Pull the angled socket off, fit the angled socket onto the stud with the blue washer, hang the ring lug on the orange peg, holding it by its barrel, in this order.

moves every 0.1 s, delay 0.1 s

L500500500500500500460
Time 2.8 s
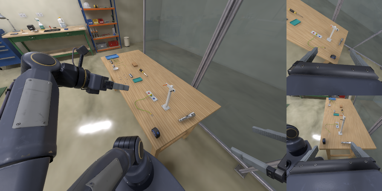C545 R582581278466557575586487550110e561542168 L475567331566559546571471436110e464550233

L501504504500500500460
L503509509501501501460
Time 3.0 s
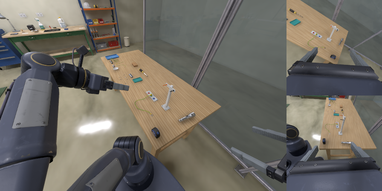C545 R582582278466557575586487550110e561542168 L475568332566559547571471436110e464550233

L506519519501502501500
L509530529502503502460
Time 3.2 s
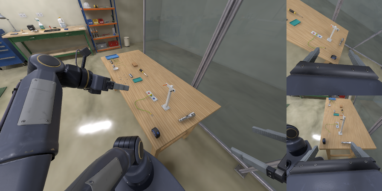C545 R582582278466557575586487549110e561542168 L476571335566559546570472435083e463549236

L511538537503504503460
L511543541503504503469
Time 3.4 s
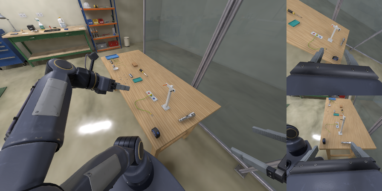C545 R582581278466557575586487549110e561542168 L479580343567559545569475432055e460546241

L510543541503504503500
L509542542503504503500
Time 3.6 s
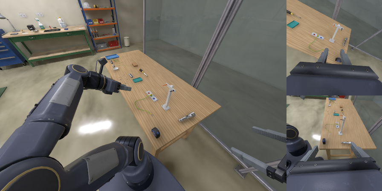C545 R582581278466557575586487549110e561542168 L481589352567560544567477429038e456543250

L509543543503504503500
L509543543503503502500
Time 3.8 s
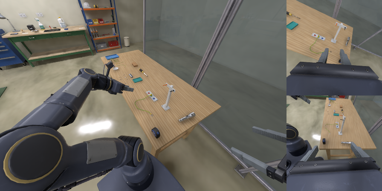C545 R582581278466557575586487549110e561542168 L483598361567560543565480426038e453540262

L509543542503503502500
L509543542503504503500
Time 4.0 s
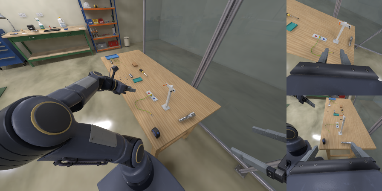C545 R582581278466557575586487549110e561542168 L485607370568560542563482424038e453538275

L509543542503504503500
L509543543503503503500
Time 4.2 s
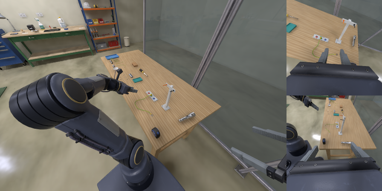C545 R582581278466557575586487549110e561542168 L487617379568561541560485422038e458537291

L510542542504503503500
L510542542504504503500
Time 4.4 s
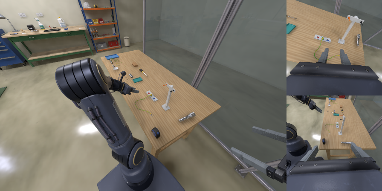C545 R582582278466557575586487549110e561542168 L490628390568562540558489419038e467538307

L511543543504504503500
L512543542504504502500
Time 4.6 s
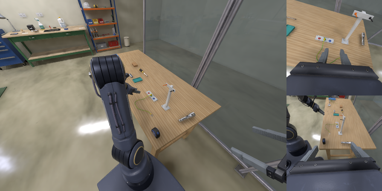C545 R582582278466557575586487549110e561542168 L492635397568562539556491418038e476544323

L514542540504504502500
L516543539504504503500
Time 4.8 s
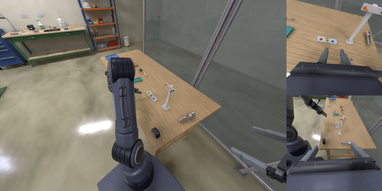C545 R582582278466557575586487549110e561542168 L495645405568562538553494416038e482552335

L520542538504504503500
L522541536503504502500
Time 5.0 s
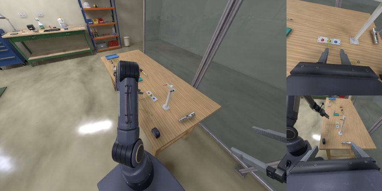C545 R582582278466557575586487549110e561542167 L499654413568563538551497414038e485560343

L525540534503503501500
L526538531
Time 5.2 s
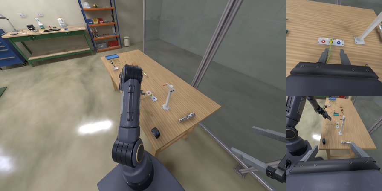C545 R582582278466557575586487549110e561542167 L505663421568563537548499412038e488569350

L524530523
L517519514501500500500
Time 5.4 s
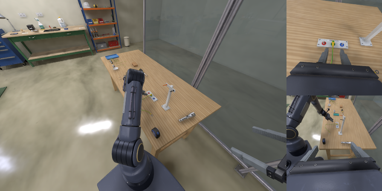C545 R582582278466557575586487549110e561542167 L510671426568563537548499412038e490576354

L510509508
L503502503
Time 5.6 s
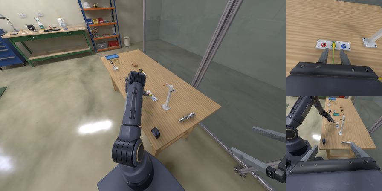C545 R582582278466557575586487549110e561542167 L513673428568563537547500412038e491579356

hold
hold
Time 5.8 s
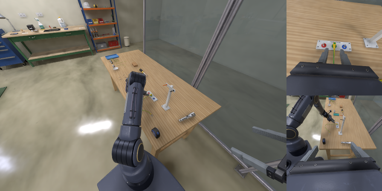C545 R582582278466557575586487550110e561542167 L513673428568563537548500412038e491580356

hold
hold
L500498498
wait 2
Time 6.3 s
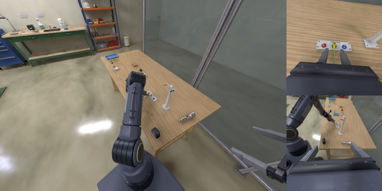C545 R582582278466557575586487550110e561542167 L513673428568563537548500412038e491579356

L501498499
L503500501
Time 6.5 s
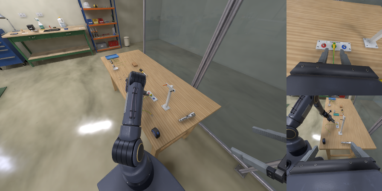C545 R582582278466557575586487550110e561542167 L513673428568563537548500412038e491579356

L506504502
L511509505
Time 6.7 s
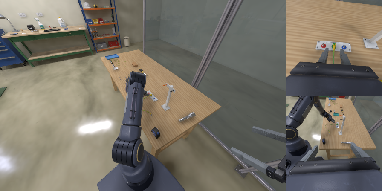C545 R582582278466557575586487550110e561542167 L514674429568563537548500412038e492580356

L515512508
L517514509500499500500e512516505
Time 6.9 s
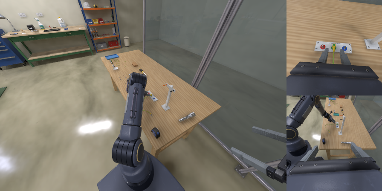C545 R582582278466557575586487550110e561542167 L517677431568563537548500412038e493583357

L517514509
L515512507
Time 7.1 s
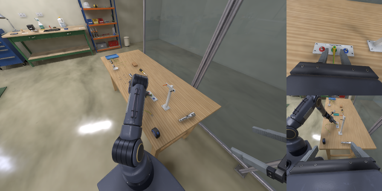C545 R582581278466557575586487549110e561542167 L522681433568563537548499412038e496587358

L511509506
L507506504
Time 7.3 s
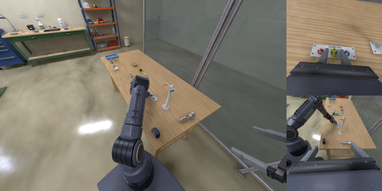C545 R582581278466557575586487550110e561542167 L524682434568563537548499412038e497589359

L504503501
L502500500
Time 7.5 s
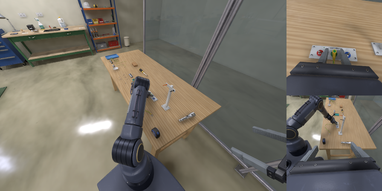C545 R582581278466557575586487550110e561542167 L525683435568563537548499412038e497590359

hold
hold
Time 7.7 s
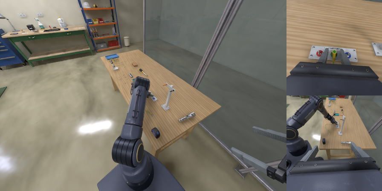C545 R582581278466557575586487550110e561542167 L525683435568563537548499413038e497590359

L500499499500500500462
hold
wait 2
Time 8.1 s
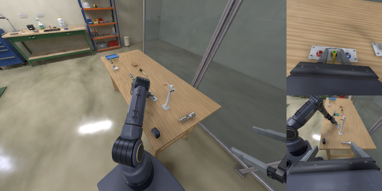C545 R582581278466557575586487550110e561542167 L525684435568563537548499412037e497590359

hold
hold
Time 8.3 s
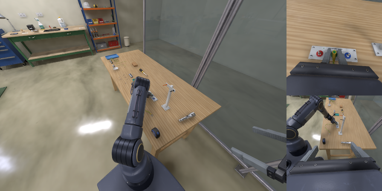C545 R582581278466557575586487550110e561542167 L525684435568563537548499413013e497590359

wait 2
L499497499
L499496499
L499492499
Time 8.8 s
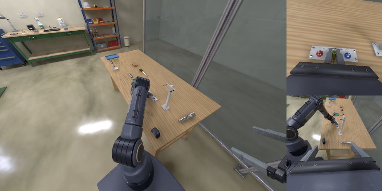C545 R582581278466557575586487550110e561542167 L525683435568563537548499412013e497590359

L499487499
L500481498
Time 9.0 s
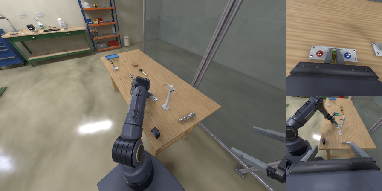C545 R582581278466557575586487550110e561542167 L525683434568564537548499413013e498589358

L501476497
L503478491
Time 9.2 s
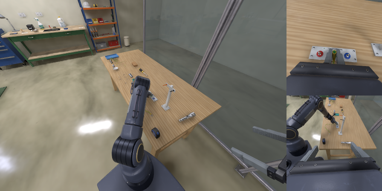C545 R581581278466557575586487550110e561542167 L525679434568563537549499413013e497586357

L506489486
L511496481
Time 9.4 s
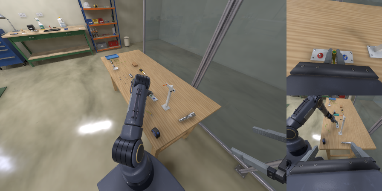C545 R582581278466557575586487550110e561542167 L526676433568563538549500413013e498582356

L513500478
L510503481e507493495
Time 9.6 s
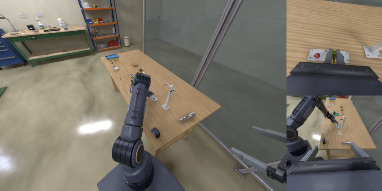C545 R582581278466557575586487550110e561542167 L529676428568563537549500413013e499579354

L507505486
L503506493
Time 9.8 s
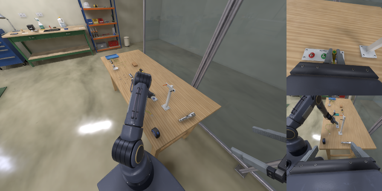C545 R582581278466557575586487550110e561542167 L530676425568563537549500413013e500579354

L501504497
hold
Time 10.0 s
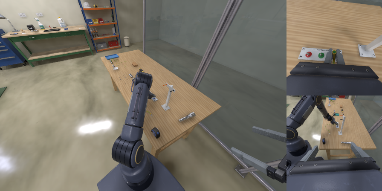C545 R582581278466557575586487550110e561542167 L531678424568563537548500413013e500579354

hold
L500499499
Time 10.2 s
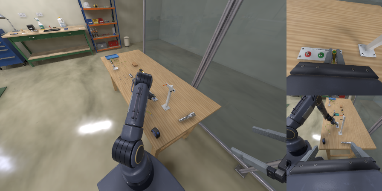C545 R582581278466557575586487550110e561542167 L531678424568563537548499412013e500579354

hold
hold
L500500499
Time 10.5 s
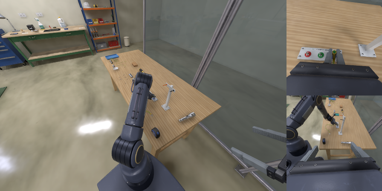C545 R582581278466557575586487550110e561542167 L531678424568563537548499412013e500579354

L500501499
L501504499
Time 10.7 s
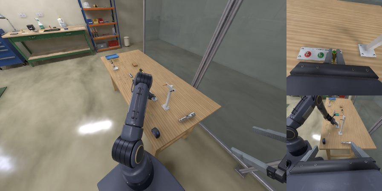C545 R582581278466557575586487550110e561542167 L531679424568563537548499412013e500580354

L501506500
L500507500
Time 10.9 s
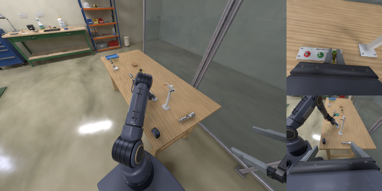C545 R582581278466557575586487550110e561542167 L532680424568563537548499412013e500581355

L499507499
L500508499
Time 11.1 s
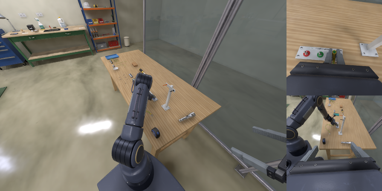C545 R582581278466557575586487550110e561542168 L531681424568563537548500412013e500582356

L500510499
L500511499
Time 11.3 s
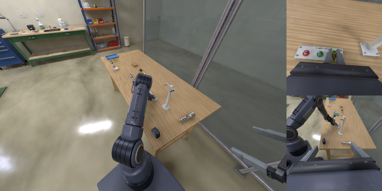C545 R582581278466557575586487550110e561542168 L531683424569562538548500412013e500583357

L500512499
L500513499
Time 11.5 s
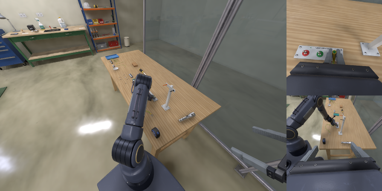C545 R582581278466557575586487549110e561542168 L532683425569562538548500412013e500584357

L500512499
L500510499
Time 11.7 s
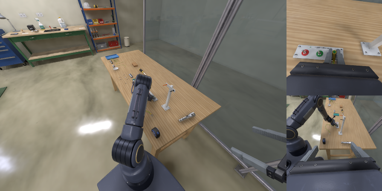C545 R582581278466557575586487549110e561542168 L532684425569562538548500412013e500584357

hold
L500506499
L500503499
L500499499
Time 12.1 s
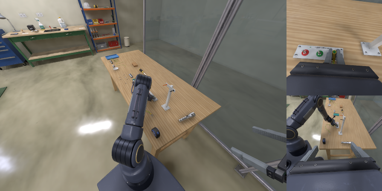C545 R582581278466557575586487549110e561542168 L531684424569562538548500412013e500584357

L500496499
hold
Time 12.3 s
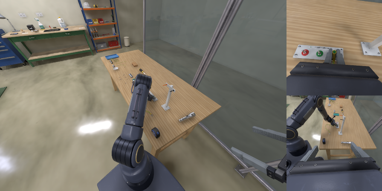C545 R582581278466557575586487550110e561542168 L531684424568563537548500412013e500583356

hold
hold
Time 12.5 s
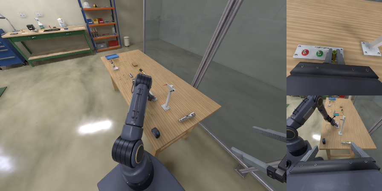C545 R582581278466557575586487550110e561542167 L531684424568563537548499412013e500583356

hold
L501497499501500500517
L501498499
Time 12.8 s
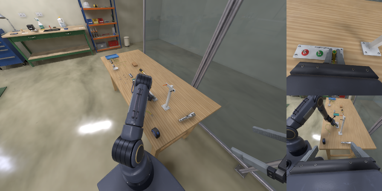C545 R582581278466557575586487550110e561542167 L531684424568563537548500413013e500583356

hold
L500498499
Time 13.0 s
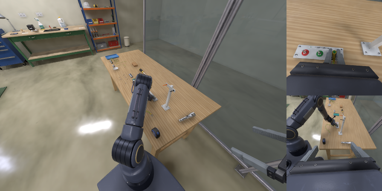C545 R582581278466557575586487550110e561542167 L532683424568563538548500412028e500583356

L497497497
L494494496
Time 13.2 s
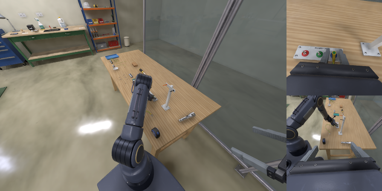C545 R582581278466557575586487550110e561542167 L531682424568563538548500413030e500583356

L491488494501500502500
L489483493503501505500
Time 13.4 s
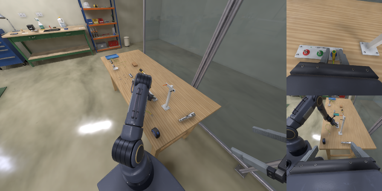C545 R582581278466557575586487550110e561542167 L530681423567564538548501413030e499580355

L488481491507504511500e506476486
L487482488510506517500
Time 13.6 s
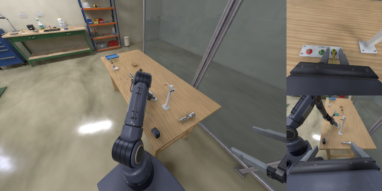C545 R582581278466557575586487550110e561542167 L527677421564566540546509412030e500575352

L488484485512507522500
L488486482513508525500
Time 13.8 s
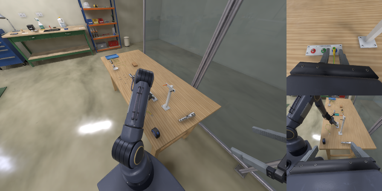C545 R582582278466557575586487550110e561542167 L524674418555572543539523411030e502569347

L490487478512510527500
L492489476510511528489
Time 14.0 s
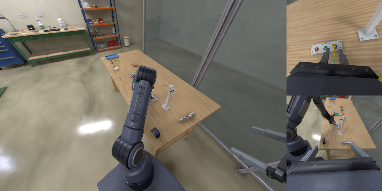C545 R582582278466557575586487550110e561542167 L522671414543577546526538411030e504562341

L493492474508511528500e518478471
L494494471507511528500e519481471
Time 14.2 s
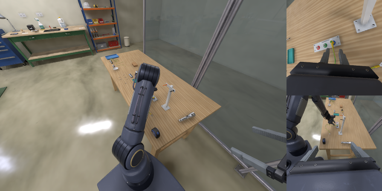C545 R582582278466557575586487550110e561542168 L521669409531582548510548413030e507557335

L495495470506512528500e519485472
L495497470504511528500e523490473
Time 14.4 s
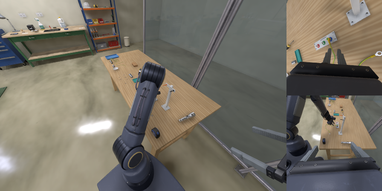C545 R582582278466557575586487550110e561542168 L519668403518584550492552415019e511554329

L497501470502512528500e543500468
L498503471501512527500e568515458
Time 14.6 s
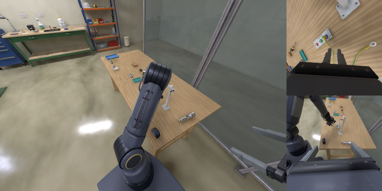C545 R582582278466557575586487550110e561542168 L519668396505586551474551418019e519553322

L498503472500511527500
L497503473498511527500
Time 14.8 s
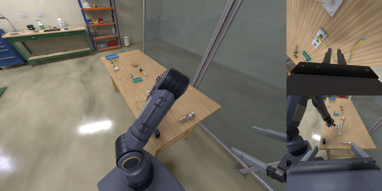C545 R582581278466557575586487550110e561542168 L518669389490585552454542422019e535558312

L497505473496512528500
L496508476495511528500
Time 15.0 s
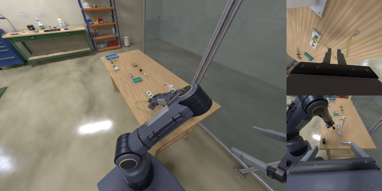C545 R582581278466557575586487550110e560542168 L518669385480584551443532424019e550570299

L497512479494510526500
L497515483493509523500
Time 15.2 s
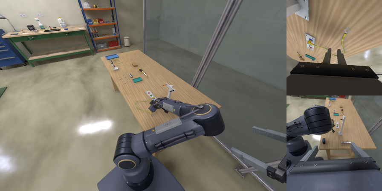C545 R582581278466557575586487549110e560542168 L517672380467581549432516429019e560583290

L497515488494506517500
L498514492497503510500
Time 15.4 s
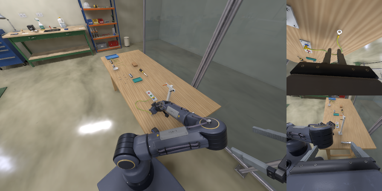C545 R582581278466557575586487549110e560542168 L516675378459577548427504432019e564592285

L499509495498501504500
hold
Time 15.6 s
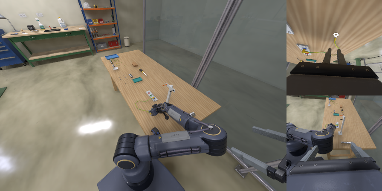C545 R582581278466557575586487549110e560542168 L516677377456576547426500432019e565596283

hold
hold
hold
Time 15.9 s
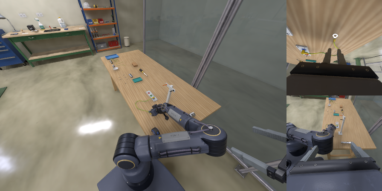C545 R582581278466557575586487549110e560542168 L517677377456577547427500432019e565596283

hold
L499501501
hold
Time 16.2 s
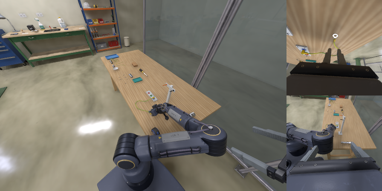C545 R582581278466557575586487549110e560542168 L517678377456577547427500432019e565596284

hold
hold
L499503500500501500500
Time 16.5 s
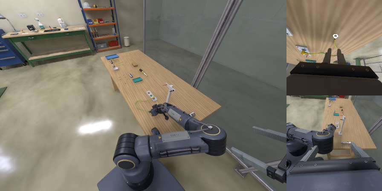C545 R582581278466557575586487550110e560542168 L516678377456577547427500432019e565596284

L499508500
L499515500500501500500
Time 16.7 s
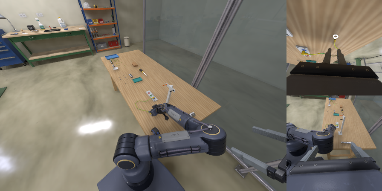C545 R582581278466557575586487550110e560542168 L516679377457577547426500433019e565597285

L500518500500502500500
L499517500
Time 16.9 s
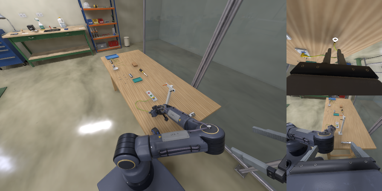C545 R582581278466557575586487550110e560542168 L517684377457577548425499434019e565598286

L499513500
L499508500
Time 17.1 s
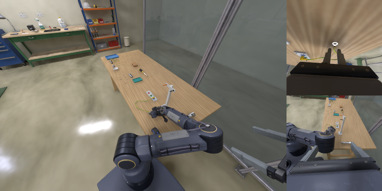C545 R582581278466557575586487550110e560542168 L517686377457577548425499434019e565600287

L499504499
hold
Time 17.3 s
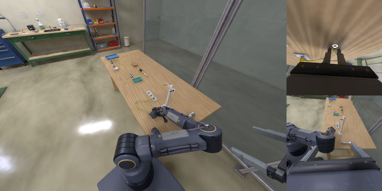C545 R582581278466557575586487550110e560542168 L517687377457576548425500434019e565600287

hold
L499502499500500500481
hold
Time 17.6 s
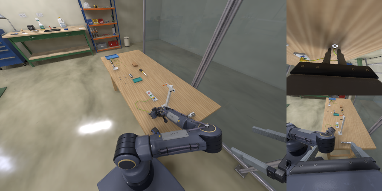C545 R582581278466557575586487549110e560542168 L517687377457576548425500434019e566601287

hold
hold
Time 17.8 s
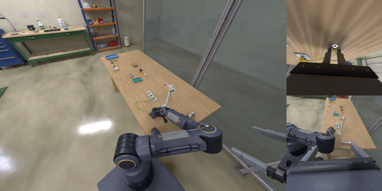C545 R582581278466557575586487549110e560542168 L517687377457576549425500434019e566601287

L499502500
hold
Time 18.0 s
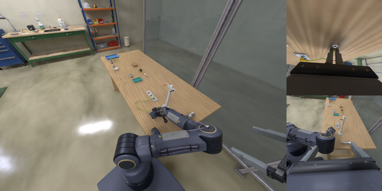C545 R582581278466557575586487549110e560542168 L517687377457576549425500434006e566601287

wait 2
L499498500
L499493500500500498500
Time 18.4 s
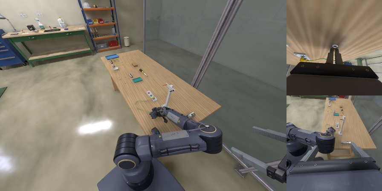C545 R582581278466557575586487549110e560542168 L517687377457576549425500434006e566601287

L499483501501498494500e496480501
L500475501503495490500e491467503
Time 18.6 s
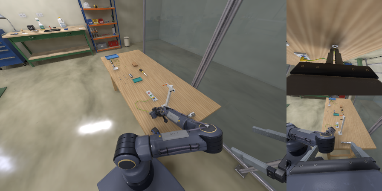C545 R582581278466557575586487550110e560542168 L517685377459577548425502434006e564596287

L501468501505492483500e480446510
L502463502507490476500e466428516
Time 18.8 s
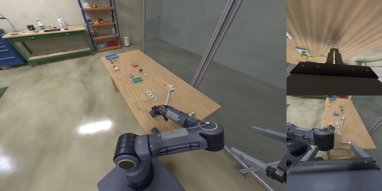C545 R582582278466557575586487550110e560542168 L517679377464579549429510431006e561585289

L501462504506488473500e454425520
L501461506505486471500e443427520
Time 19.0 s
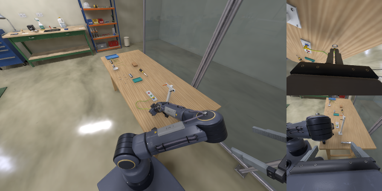C545 R582581278466557575586487550110e560542168 L518671378475583550438526426006e551569293

L501462507503486470500e439438516
L502463507502486470500e439450511
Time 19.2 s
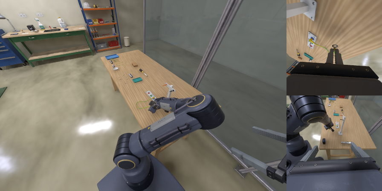C545 R582582278466557575586487550110e561542168 L518661380492586551457543420006e538555297

L503464508500486471500e445462507
L503466509498486472500e452472504
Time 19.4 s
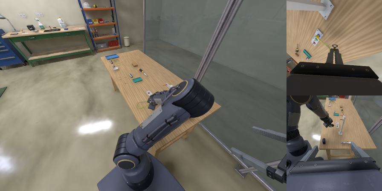C545 R582582278466557575586487550110e561542168 L519655381502586551472549418006e526546298

L504468509496487472500e459480504
L504469509494487471500e463485505
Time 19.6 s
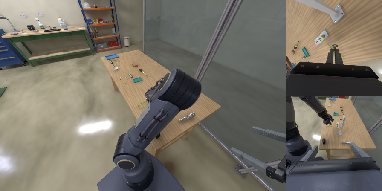C545 R582582278466557575586487550110e561542168 L520648383515586549491551414006e517542299

L505471510492487471500
L506474510491487472500
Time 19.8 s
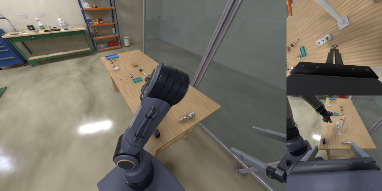C545 R582582278466557575586487550110e561542168 L521641385532583546515544411006e510540301

L508476510489488473500
L509478510488489473500
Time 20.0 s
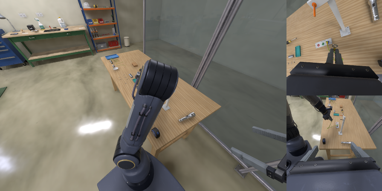C545 R582582278466557575586487550110e561542168 L523635388544579543531532410006e505538303

L511481510487490475500
L513484510488491478500
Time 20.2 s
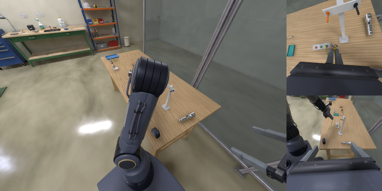C545 R582582278466557575586487550110e561542168 L525632389553575540540520411006e501539307

L513488508491494484500
L510492505495497491500
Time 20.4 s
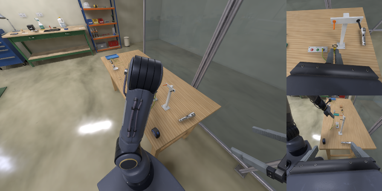C545 R582582278466557575586487549110e561542168 L528629392561570538547506412006e500539310

L505496502498499496500
L502498500
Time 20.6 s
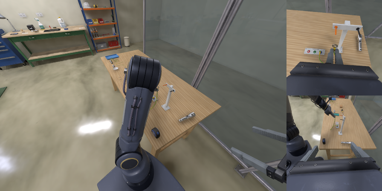C545 R582582278466557575586487549110e561542168 L530628393564568536549501413006e500540310

hold
hold
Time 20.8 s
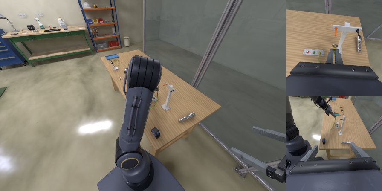C545 R582582278466557575586487550110e561542168 L530628393564567536549500413006e500540311

L502500501499500499500
L506501503e509504504
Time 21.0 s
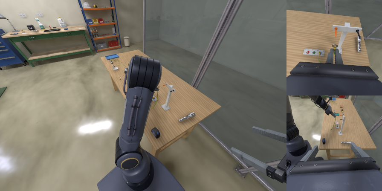C545 R582582278466557575586487550110e561542168 L531628393565567536549499413006e501540311

L512501506499499499500e513506506
L516502507499499498500e514506507
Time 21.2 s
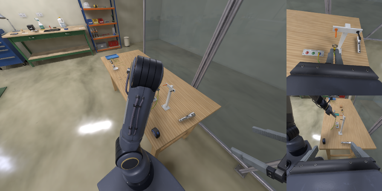C545 R582582278466557575586487549110e561542168 L533628394565567535549498413006e504541312

L515502507
L513501507500500499500
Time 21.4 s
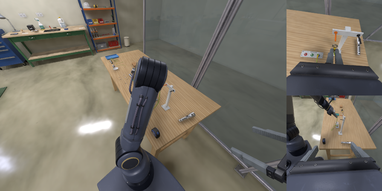C545 R582582278466557575586487549110e561542168 L537629396566567535550497413006e506543314

L511501506500500498500
L510501505501500497500
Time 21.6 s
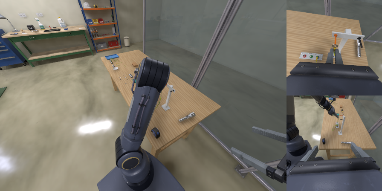C545 R582582278466557575586487549110e561542168 L539630398566566535550496413006e508544315

L510501505503500495500
L510501505504500494500
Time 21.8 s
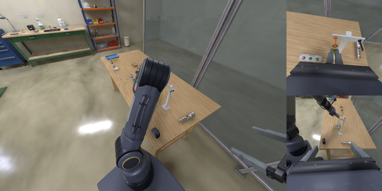C545 R582582278466557575586487549110e561542168 L542630399569563536549496413006e508545316

L509501505504500493500
L508501505504499493500
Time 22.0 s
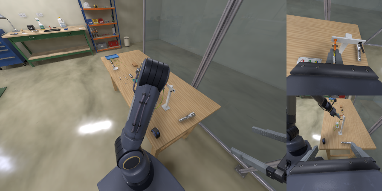C545 R582582278466557575586487549110e561542168 L544631400572559538549496413006e508546318

L506501503503499495500
L504500502502500496500
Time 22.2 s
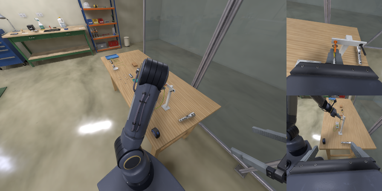C545 R582582278466557575586487550110e561542168 L546631401574555540550496413006e508546320

hold
hold
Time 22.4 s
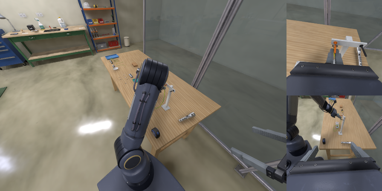C545 R582582278466557575586487550110e561542168 L546631401575553540550496413006e508547321

L500499499501500500500
hold
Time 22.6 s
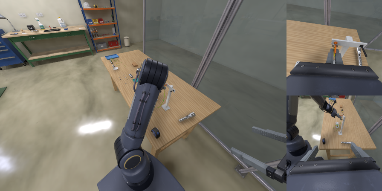C545 R582582278466557575586487550110e561542168 L546631401575553540550496413006e508547321

hold
L499499499
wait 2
L499498498
hold
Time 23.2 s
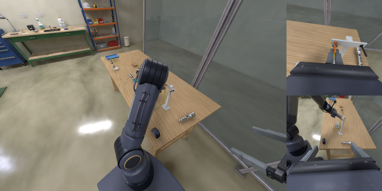C545 R582582278466557575586487550110e561542168 L546631401575553540550496413006e508547320

hold
hold
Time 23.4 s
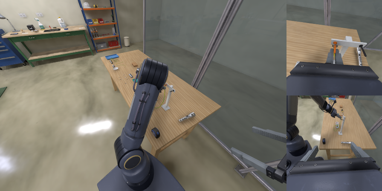C545 R582582278466557575586487550110e561542168 L546631401575553540550496413006e508547320

L500499499500500500525
hold
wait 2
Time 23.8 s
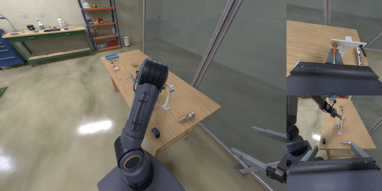C545 R582582278466557575586487550110e561542168 L546631401575553540550496413006e508546320

hold
hold
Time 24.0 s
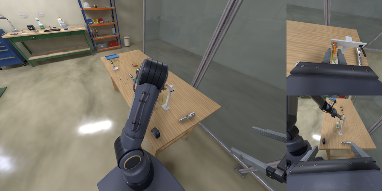C545 R582582278466557575586487550110e561542168 L546631401575553540550496413031e508546320

hold
hold
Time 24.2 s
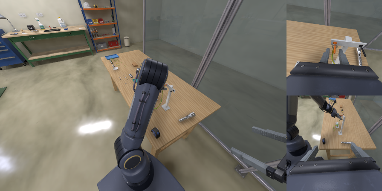C545 R582582278466557575586487550110e561542168 L546631401575553540550496413031e508546320

L497499498
L494498497
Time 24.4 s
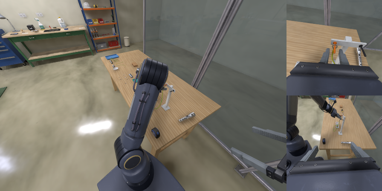C545 R582582278466557575586487550110e561542168 L546631401575553540550496413031e508546320

L488495493
L481491489
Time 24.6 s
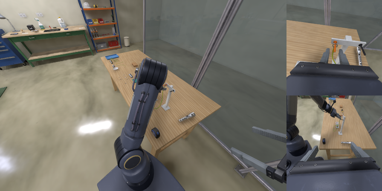C545 R582582278466557575586487550110e561542168 L544630400575553541550496413031e506545319

L474488484e479488487
L468486481e474487484
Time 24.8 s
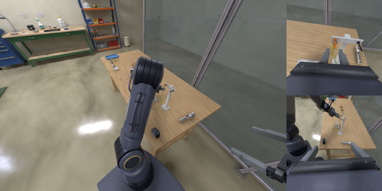C545 R582582278466557575586487550110e561542168 L537627396575553541550496413031e501543317

L471487482
L479491488
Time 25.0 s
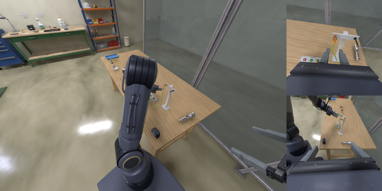C545 R582582278466557575586487550110e561542168 L532625393575553541550496413031e495540313

L487495493
hold
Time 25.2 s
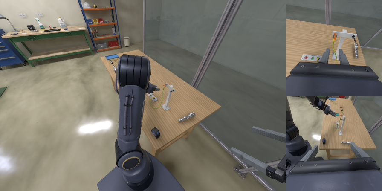C545 R582582278466557575586487550110e561542168 L529624392575553541550496413031e492539312

L499499498
L500499499
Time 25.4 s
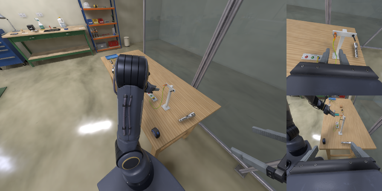C545 R582582278466557575586487550110e561542168 L529624391575553540550496413031e491539311

hold
hold
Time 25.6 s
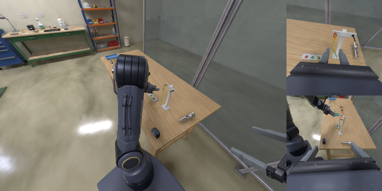C545 R582582278466557575586487550110e561542168 L529624391575553540550496413031e491539311

hold
hold
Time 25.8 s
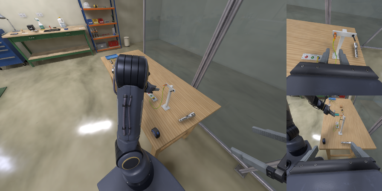C545 R582582278466557575586487550110e561542168 L529624391575553540550496413031e491539311

hold
hold
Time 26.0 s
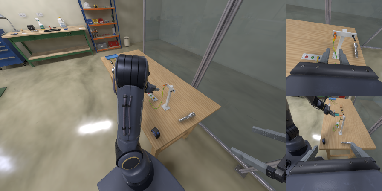C545 R582582278466557575586487550110e561542168 L529624392575553540550496413031e491539311

done
